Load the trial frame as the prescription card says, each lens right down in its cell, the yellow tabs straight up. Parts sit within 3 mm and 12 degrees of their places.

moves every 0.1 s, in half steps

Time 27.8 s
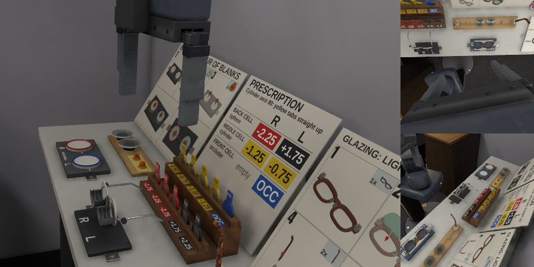C520 R491538372501600500564500423110e407489385

R500500500500500500460
R500504511500502500460
R499510527500504500460
R499518551500506500460
R499528574500506500460
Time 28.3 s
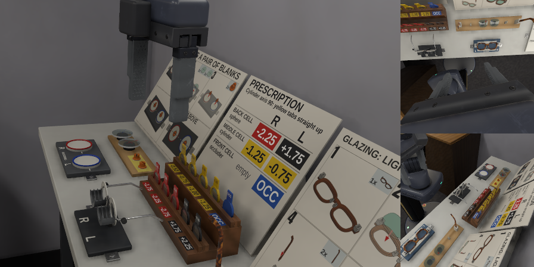C520 R490541380500600500562500421075e406489385

R500538589500506500460
R500542596500506500461
R501544598500506500500
R501546598503506499500
R500548596503508499500
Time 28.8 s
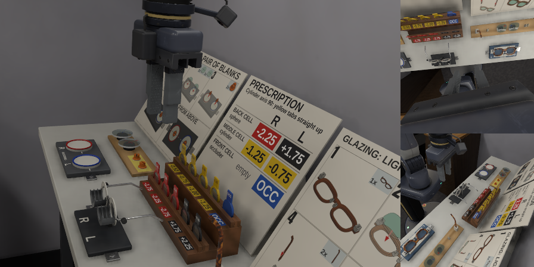C520 R491553407501600500557500418032e408489386

R499550593502508501500
R500554596502506501500
R502556592501506498500
R500560589501506498500
R501562587502506501500
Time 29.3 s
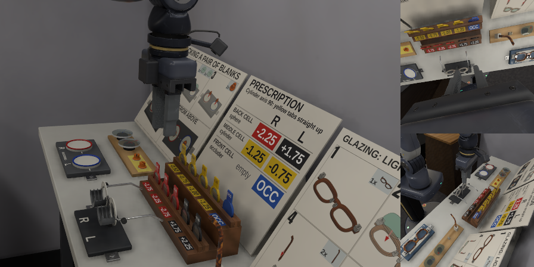C520 R490568432501600500552499414032e416490392

R502566585502506501500
R501570581503506499500
R500574578503506499500
R501576575502506501500
R501576568502508501500
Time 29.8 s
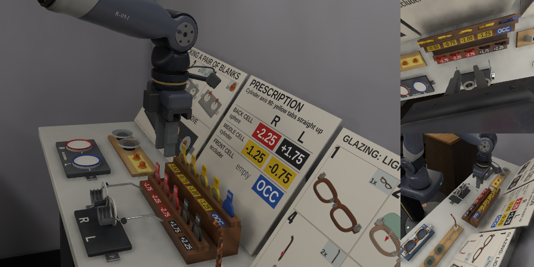C520 R490588454500600500546500411032e428495404

R500574559500508500500
R501560545501506498500
R500546530503506499500
R499524515
R501508504
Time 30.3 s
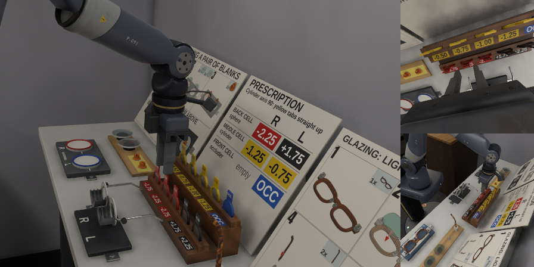C520 R490601463500600500542500409032e435500414

hold
hold
R499500497
hold
hold
R499498497
hold
R499498497
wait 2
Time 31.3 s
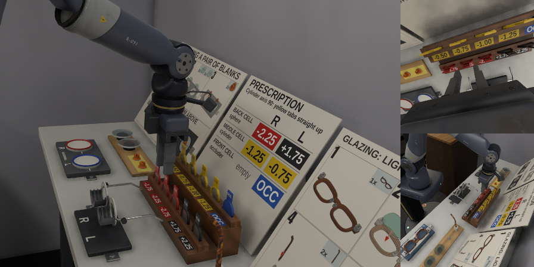C520 R490601463500600501542500409032e435500414

R499514497500502500500
R496528499500502500493
R498532499
R498526499
R499514497
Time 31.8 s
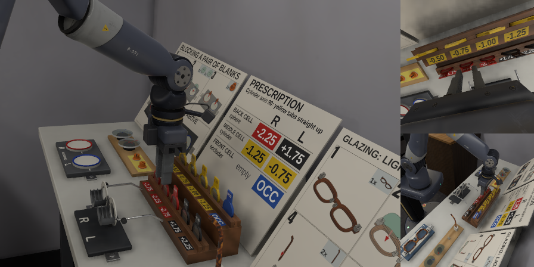C520 R490608463500600500541500409025e437502416

R499504497
hold
R500498500500500500488
R500500500
hold
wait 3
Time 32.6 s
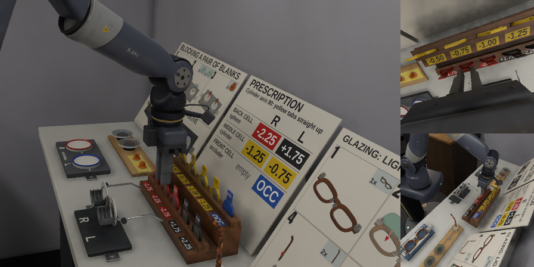C520 R490608463500600500541500409017e437502416

R499484497
R497468497
R490446492
R476434483
R454434469
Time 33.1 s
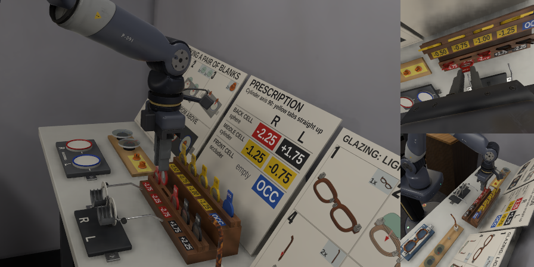C520 R487598461500600501541500409017e432498411

R435446456
R423462447
R420476444
R423490447
R429500454500500500500
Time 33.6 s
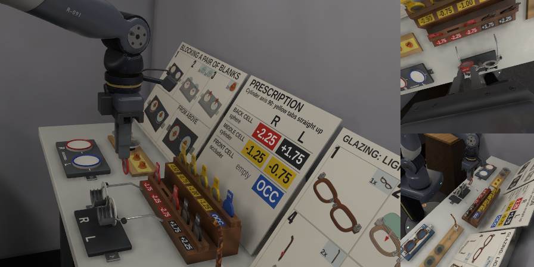C520 R468588448501600501541500409017e413490396

R448506467
R466508475
R485506488
R495502496
hold
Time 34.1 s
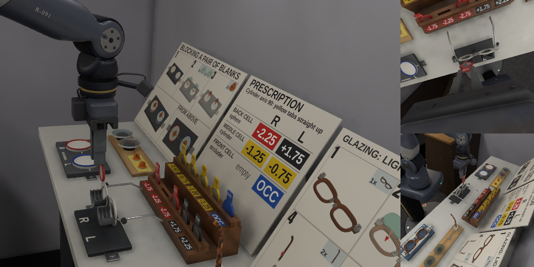C520 R460590443501600501541500409017e407489390

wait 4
R502500501
hold
hold
R501498498
R501500498
R501514498
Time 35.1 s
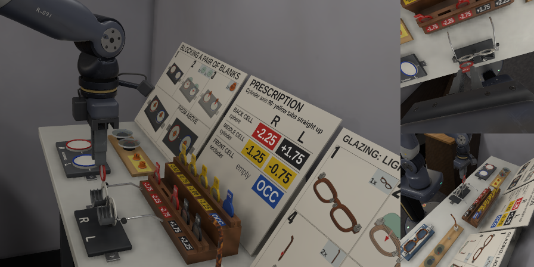C520 R460590443501600501541500409017e408489390

R499528497499500502500
R499534497
R500536500
R500532500
R500528500
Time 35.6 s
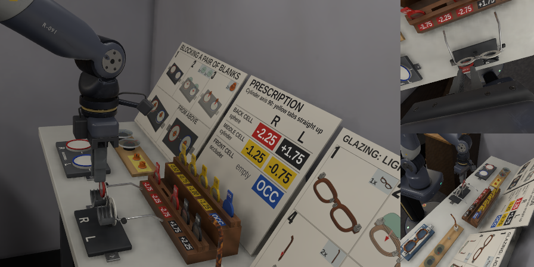C520 R460600443500600500541500409017e412490394

R501522498
R501518498
hold
hold
hold
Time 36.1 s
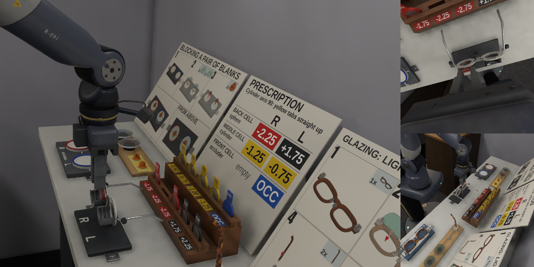C520 R460603443500600500541500409017e414490396

R500500500500500500514
R500500500500500500509
hold
hold
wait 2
R501482498500500500506
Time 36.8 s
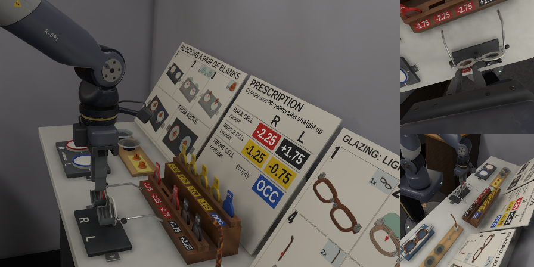C520 R460602443500600500541500409028e414490396

R508466496
R534460493
R565464491
R587478488
R596494487
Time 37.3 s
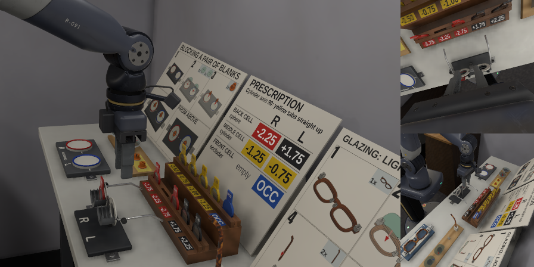C520 R475594441500600501541501409032e416491396

R601506485
R598514486
R589522487
R574528488
R554528491
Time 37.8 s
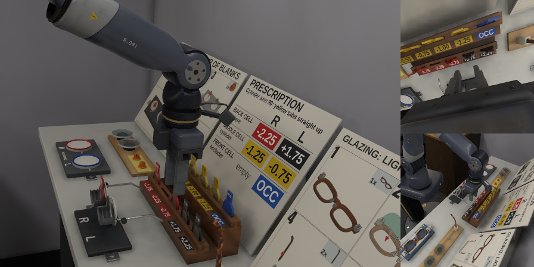C520 R498599438499600500541501409032e434496402

R534522495
R516510497
hold
hold
hold
hold
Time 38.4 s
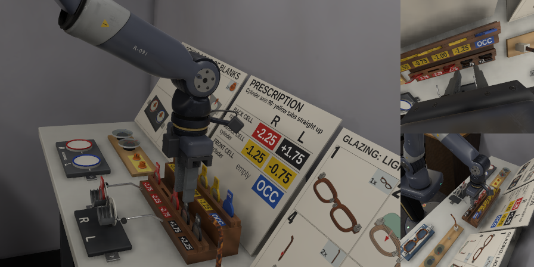C520 R502602437500600500541500409032e438498404

hold
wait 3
R498514499
R500526500502500501493
R500530500
R501526498
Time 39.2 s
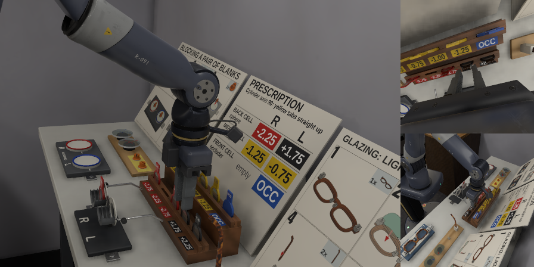C520 R502607437500600501541501409025e440499405

R498514499
hold
hold
R501500498500498500488
hold
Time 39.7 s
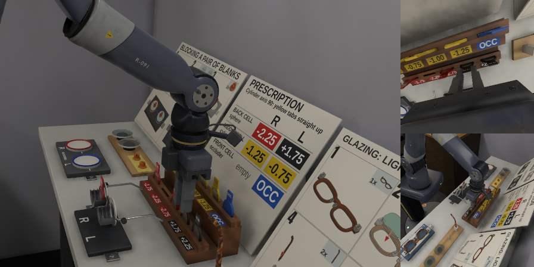C520 R502608437500600501542501409018e441500405

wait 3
R498500499500500500495
hold
hold
R499484497
R497466497
R487444495
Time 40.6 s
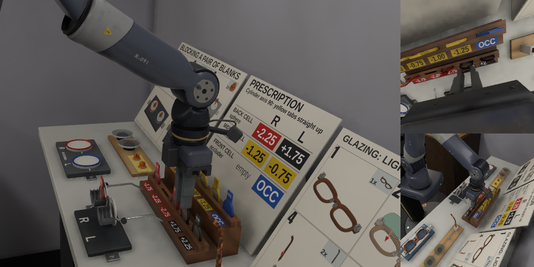C520 R501605437500600501542501409017e439499404

R473432493
R448434486
R424444480500502500500
R409460474
R406476473
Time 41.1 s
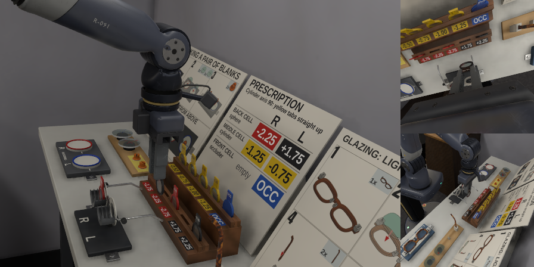C520 R486590433501600501541501409017e420491395

R409490476500500500500
R421502478
R440508483
R460508488
R479506495
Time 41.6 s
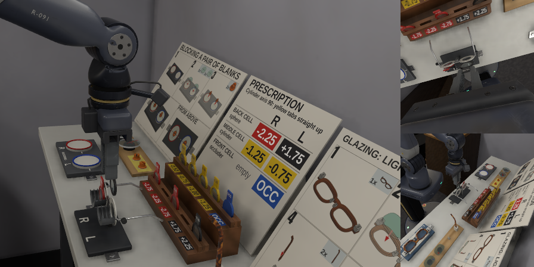C520 R467590428501600501541501409017e405489387

hold
hold
hold
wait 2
R503500499
hold
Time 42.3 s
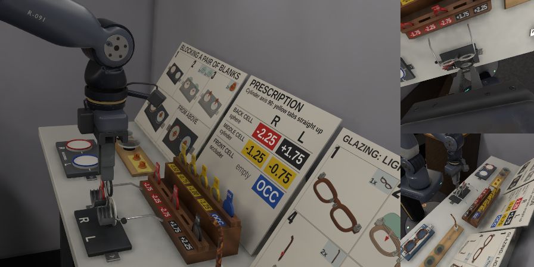C520 R466590428501600501541501409017e405489387

hold
hold
R501514498
R503528499497500501500
R503536499
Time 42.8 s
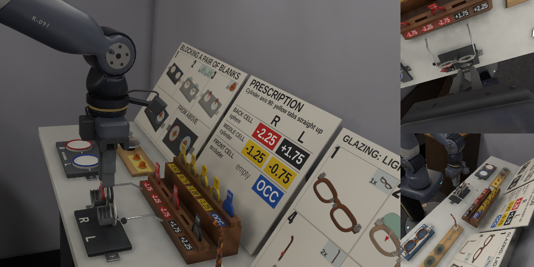C520 R467594428500600500541500409017e407489388

R501538498
R501534498
R500528500
R500522500
R500518500
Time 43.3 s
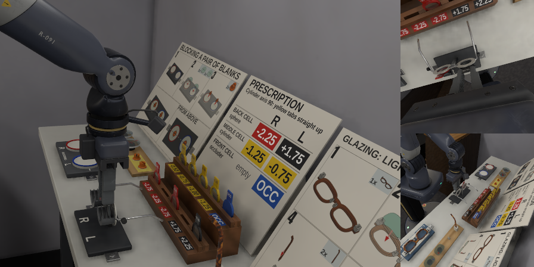C520 R467602428500600500541500409017e412490392

R501510498
hold
hold
R500500500500498500514
R500500500500498500509
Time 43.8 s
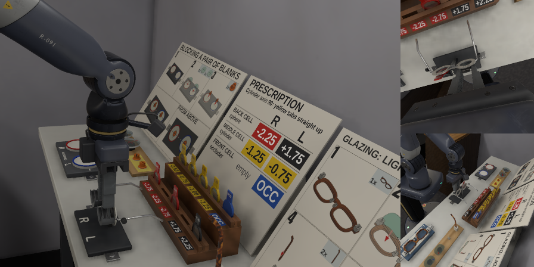C520 R467603428500600500542500409026e413490392

hold
hold
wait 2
R500482500500502500506
R504466499
R525454507
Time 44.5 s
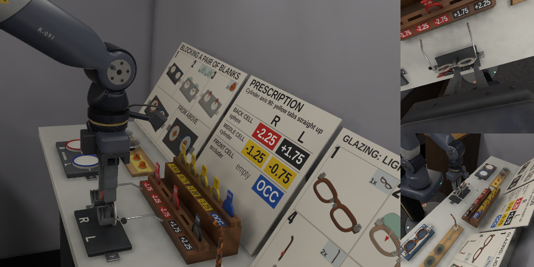C520 R468598428500600500541500409032e411490391

R550448515
R573456522
R586470526
R592484528
R596492530
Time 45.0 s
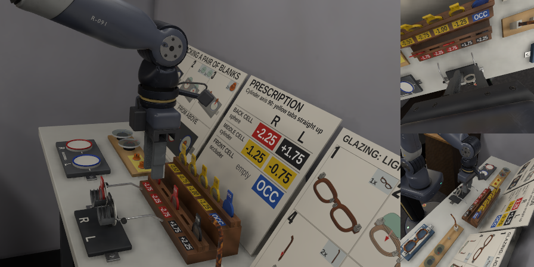C520 R489589435500600500541500409032e422492396

R596498528
R594502527502502501500
R586508526
R575510522
R556510516
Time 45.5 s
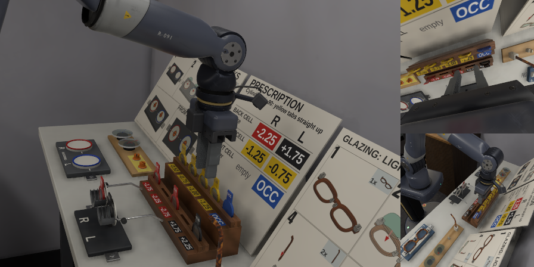C520 R512591442499600500540501409032e442500405

R535508510
R515504505
R504500501
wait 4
R499498497
hold
hold
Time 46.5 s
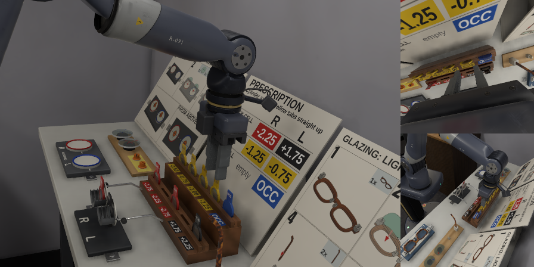C520 R516592443499600501540501409032e446503407

hold
R496512499501500498500
R496526501501498498493
R496528501501498498500
R498524499
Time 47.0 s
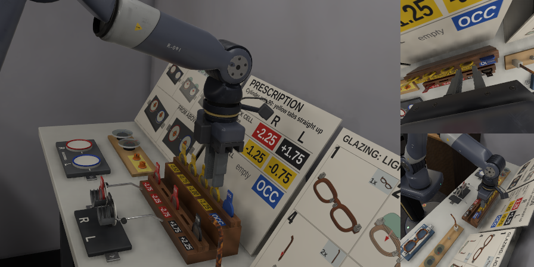C520 R515597443501600501541501409025e446503407

R498514499
hold
hold
R501498498501500498488
hold
R499500497500500500500
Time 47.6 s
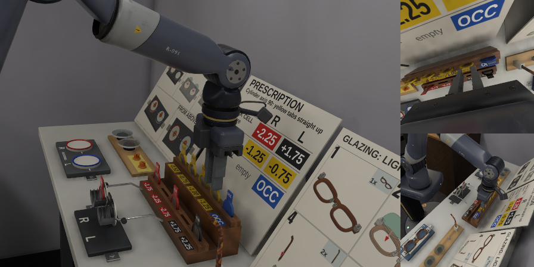C520 R515598443501600501541501409018e446503408

hold
hold
R500500500500500500495
hold
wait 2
R498482499
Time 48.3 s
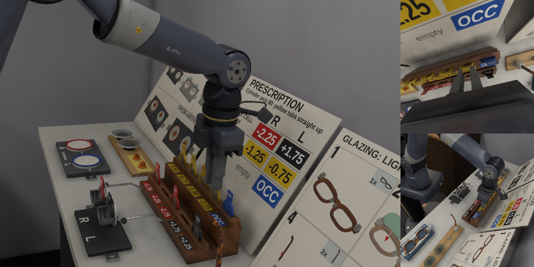C520 R515598443501600501541500409017e447504408

R492466497
R467456497
R439456498
R414462497
R399474496
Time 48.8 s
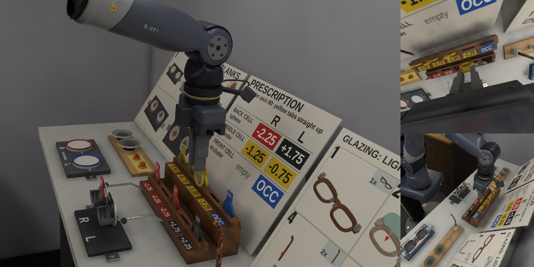C520 R504588443502600501541500409017e435497404

R393482496
R391488496
R391494496
R393498496
R401502497
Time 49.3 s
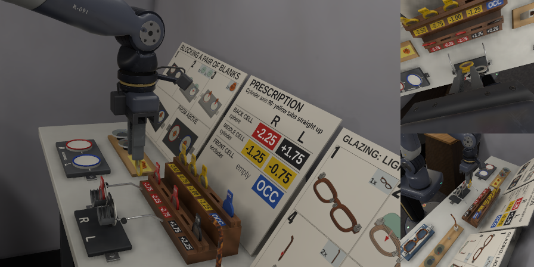C520 R474585442502600501541500409017e414490394

R411506498
R433508498
R456506499
R477504498
hold
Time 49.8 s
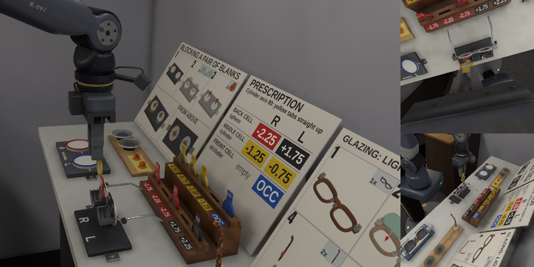C520 R458587442501600501541500409017e405489388

R500500500
hold
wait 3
R503500499
hold
hold
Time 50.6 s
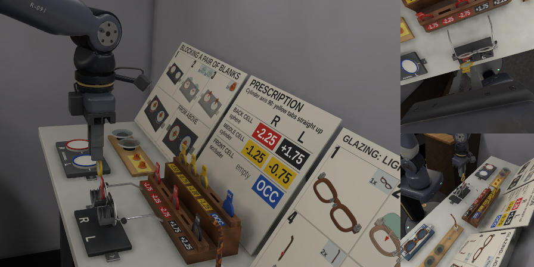C520 R458587442501600501541501409017e405489388

hold
R500516500
R498534499499500502500
R498544499
R498544499
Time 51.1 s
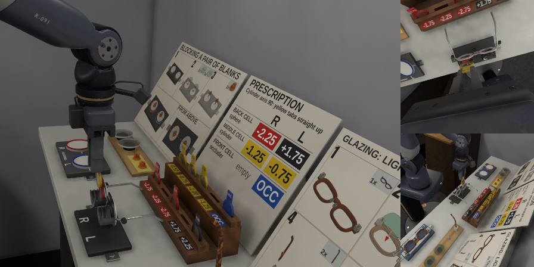C520 R458595442500600501541501409017e408489391

R500540500
R500536500
R501528498
R501520498
R500510500
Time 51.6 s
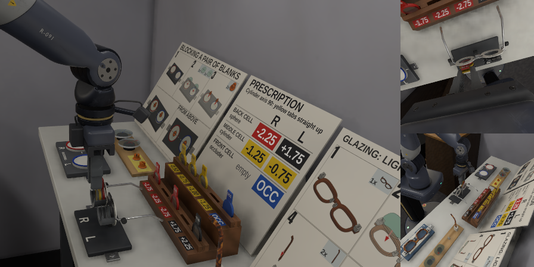C520 R458603442500600501541501409017e412490395

hold
hold
R501500498500500500515
R501500498500500500509
hold
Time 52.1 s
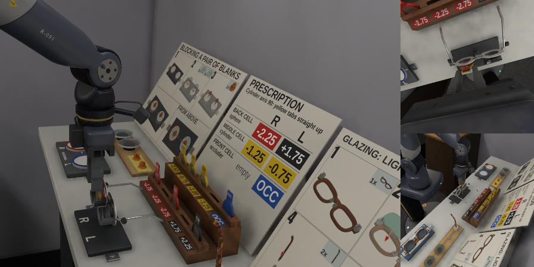C520 R458603442500600500541500409026e413490396

hold
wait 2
R500482500502500501506
R504464501
R523452512
R548448527
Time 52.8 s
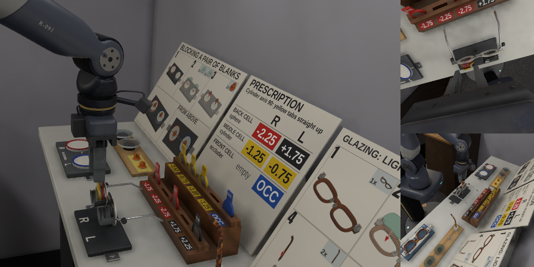C520 R460596443500600501541501409032e411490394

R569458539
R580472545
R585482547
R588490550
R590498551
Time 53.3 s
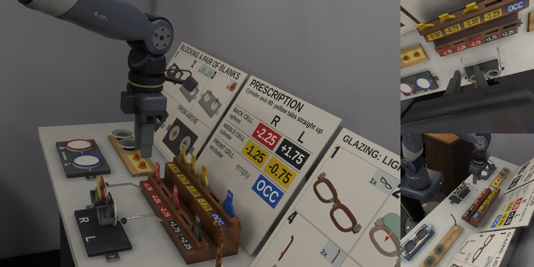C520 R482589456499600501541501409032e425494405

R586502550
R581506546
R569510539
R551510529
R534508518
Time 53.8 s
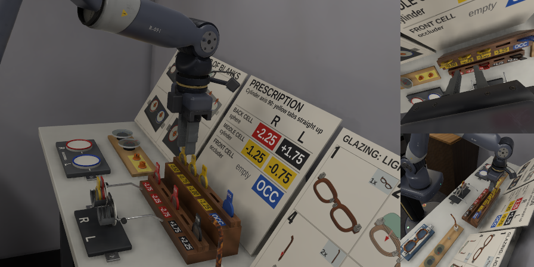C520 R502591468499600501541501409032e440503416

R516504508
hold
hold
R498498499
R498500499
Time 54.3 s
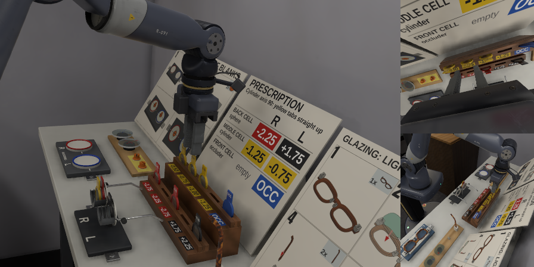C520 R504591469500600501541501409032e442505418

R498512499
R499526497501500498493
R499530497
R499524497
R498514499501500498500
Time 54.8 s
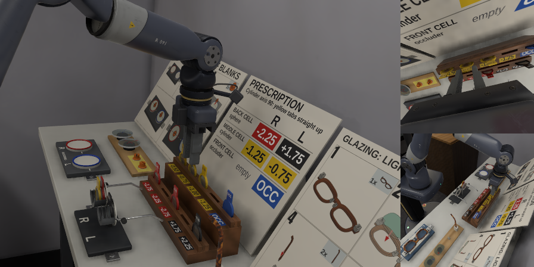C520 R504598469501600501541501409025e443506419

hold
hold
R501498498500500500488
hold
hold
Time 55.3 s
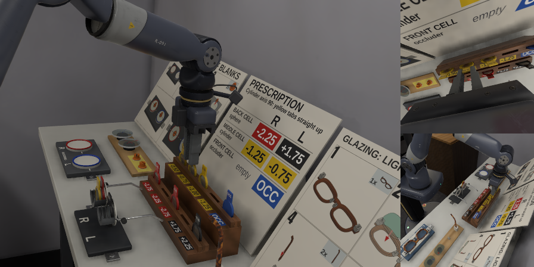C520 R504598469501600501541501409017e443506419

hold
hold
R499500497500500500495
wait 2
R499482497
R496466494
R479456476
R457456453
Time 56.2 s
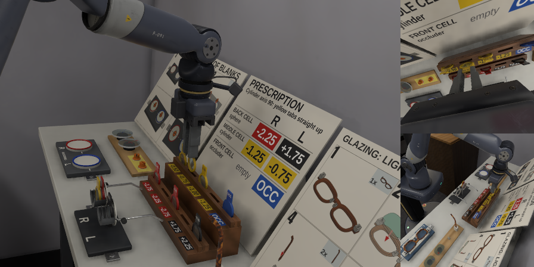C520 R502592467501600501541501409017e440503416

R440462434
R431474425
R426484421
R426488421499500502500
R425492418
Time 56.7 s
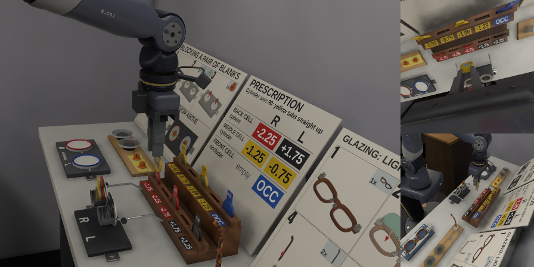C520 R484586448501600502541501409017e422492400

R427498419
R433502425
R439506434
R452508449
R470506466499500502500
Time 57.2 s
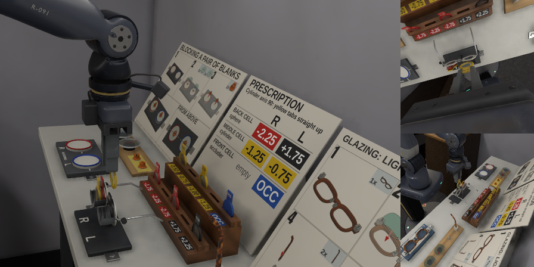C520 R467587429501600502541501409017e404489386

R487504483
hold
R500500500497500501500
hold
R500500500500500500500
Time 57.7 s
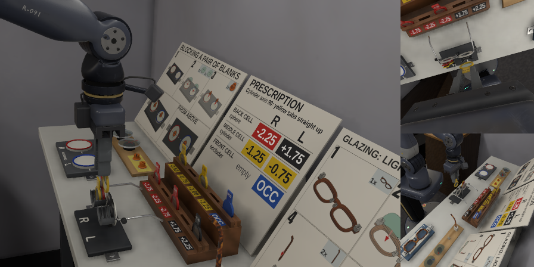C520 R465587427500600501541500409017e403489385

R501502498
R501518498
R502534501
R502542501
R500544500
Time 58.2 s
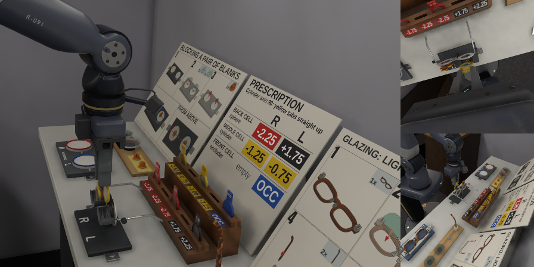C520 R465593427500600501541501409017e406489387

R500540500
R500534500
R500528500
R499522497
R499510497
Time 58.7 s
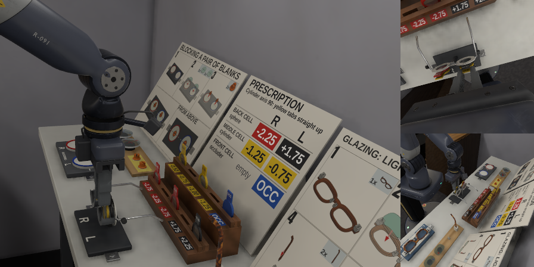C520 R465603427500600501541501409017e411490391

hold
R500500500
hold
R500500500500500500514
R500500500500500500509
hold
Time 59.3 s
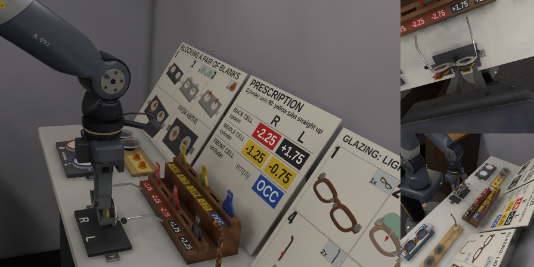C520 R465603427500600501541500409028e411490391

hold
hold
hold
R501482498500500500506
R507464498
R532452501
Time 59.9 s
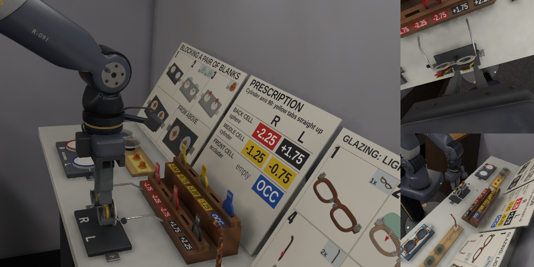C520 R466599427500600501541500409032e409489390

R560448504
R585458507
R600472506
R604486505
R604492505
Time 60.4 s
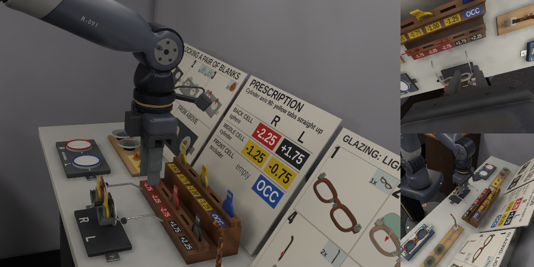C520 R488589429500600501541501409032e422492395

R604498505
R604504505
R598508505
R585510505
R563510503
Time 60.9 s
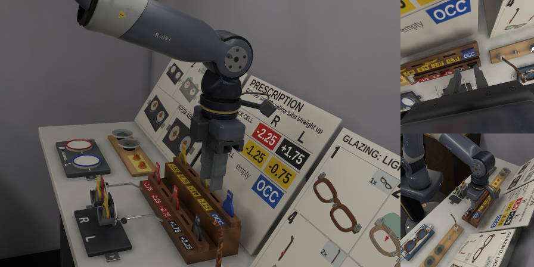C520 R515591430500600501541501409032e442500401

R544508503
R521504501
hold
hold
hold
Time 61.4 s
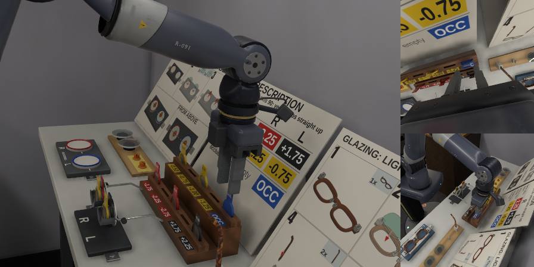C520 R521592431500600501541500409032e447503402

hold
hold
R496498499
hold
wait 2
R501512498
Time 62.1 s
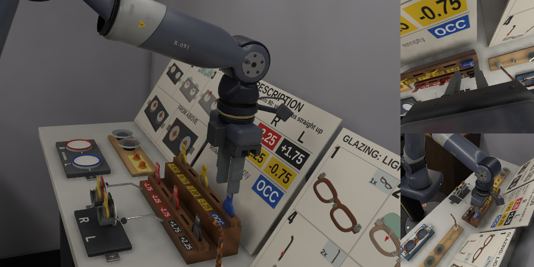C520 R521592431501600501541500409032e447502402

R501524496500500500493
R501528498
R498524499501500498500
R498514499
hold
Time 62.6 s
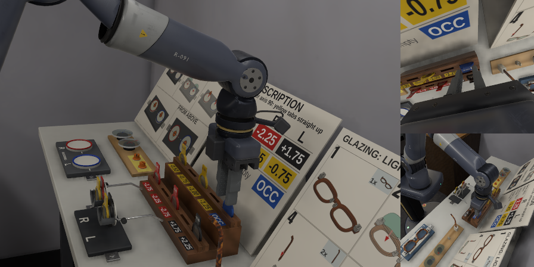C520 R521598431501600501541500409025e449504403

hold
R499498497500500500488
hold
R500500500
R500500500
hold
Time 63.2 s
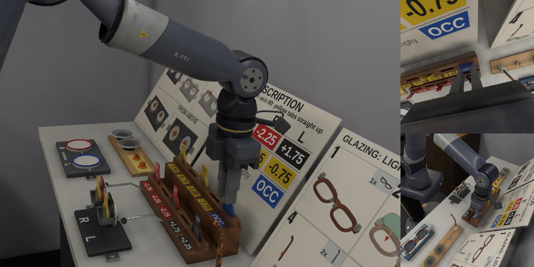C520 R521598431501600501541500409017e449504403

R498500499502500501495
hold
R498500499500500500500
hold
R498496499
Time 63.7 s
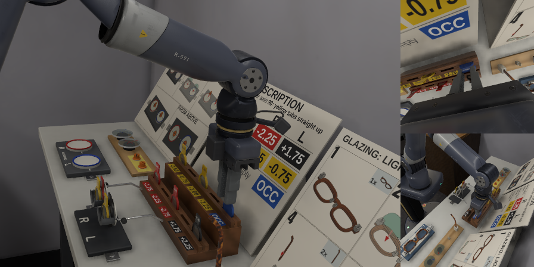C520 R521598431501600501541500409017e449504403

R499482497
R494466498
R467458497
R436456494
R412464492
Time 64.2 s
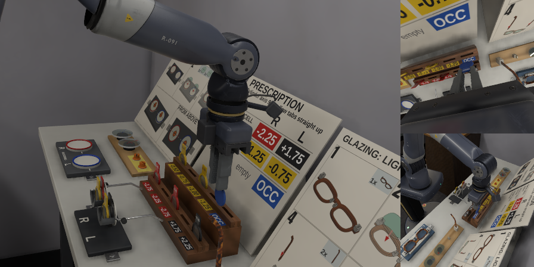C520 R514590430501600501541501409017e441499400

R397474491
R393484492
R391490491
R391494491499500502500
R391498491
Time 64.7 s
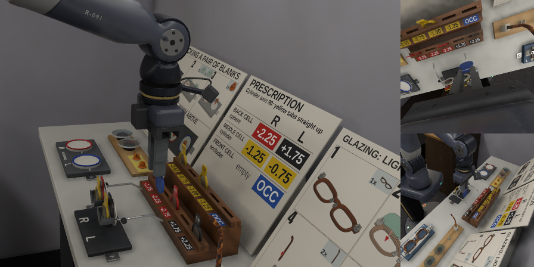C520 R486586428501600501541500409017e417491393

R397502491
R409506493499500502500
R432508495
R456506497499500502500
R479504499
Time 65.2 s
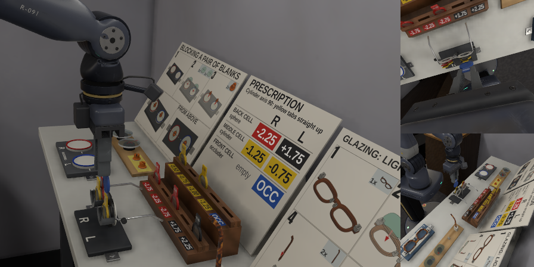C520 R464587426501600500541500409017e402489385

hold
hold
R501498498
R501502498
R500516500
R502532501
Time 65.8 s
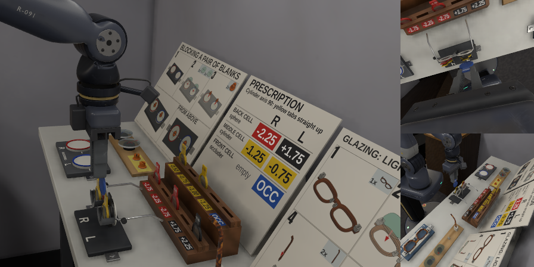C520 R463589426500600500541500409017e402489385

R500542500
R500544500
R500540500
R501534498
R501528498
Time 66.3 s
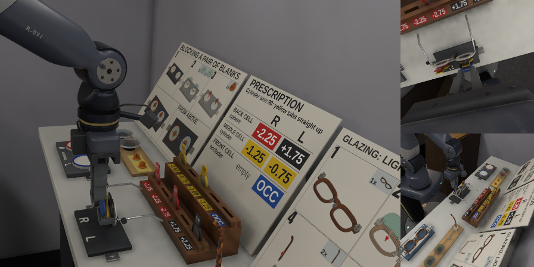C520 R463600426500600500541500409017e408489389

R500520500
R500512500
hold
hold
R500500500500500500514
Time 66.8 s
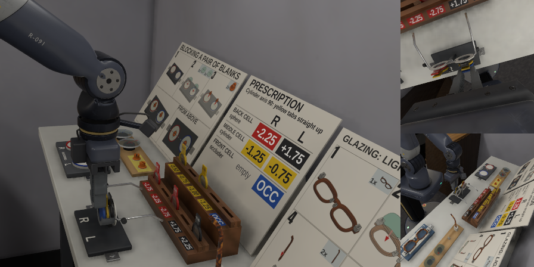C520 R463603426500600500541500409017e410490390

R500500500500500500509
hold
hold
R501496498502500501519
R501480498
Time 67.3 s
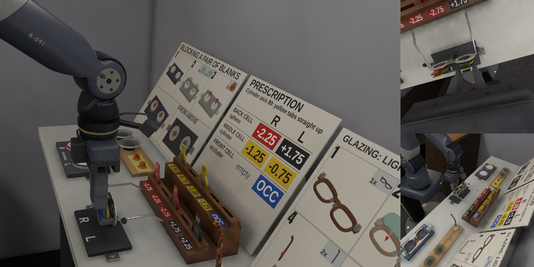C520 R464603426500600501541500409031e410490390

R499460497500500500500
R497432497
R495412496
R489406494
R484412492
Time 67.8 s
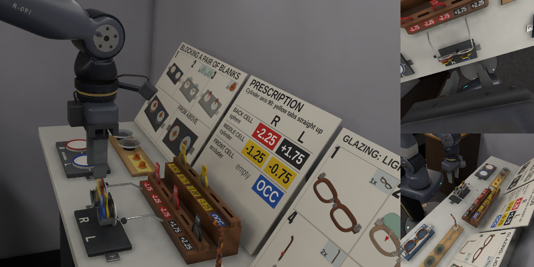C520 R462584426501600501541500409045e398489382

R484434492
R486458493
R491480495
hold
hold
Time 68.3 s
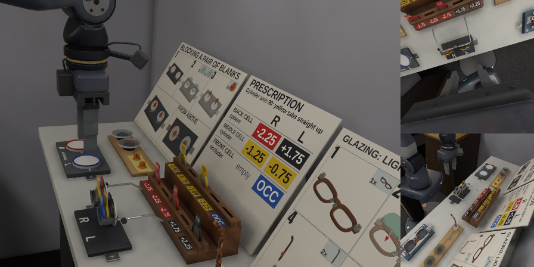C520 R459573424500600501541500409045e392490378

hold
hold
hold
R504500501
hold
R503500499
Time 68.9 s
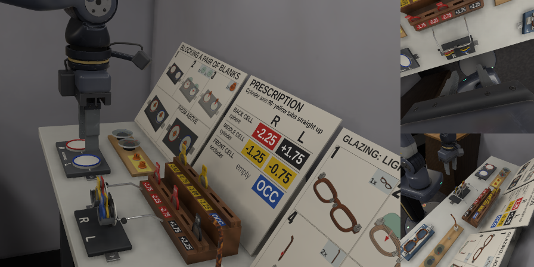C520 R459573424500600501541500409045e393490379

hold
hold
hold
hold
hold
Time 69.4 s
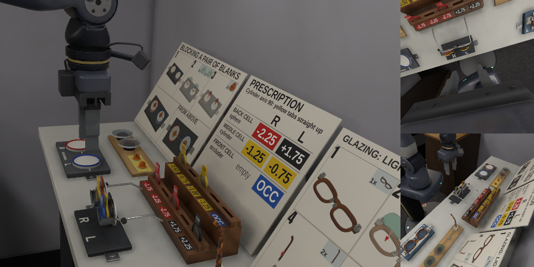C520 R459573424500600501541500409045e393490379

hold
hold
hold
hold
hold
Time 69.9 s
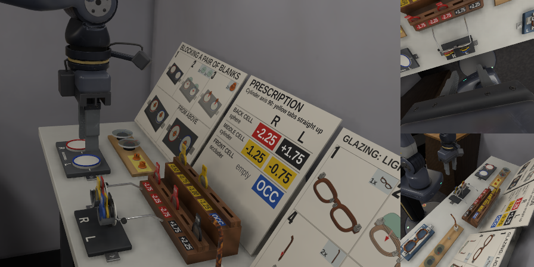C520 R459573424500600501541500409045e393490379

done
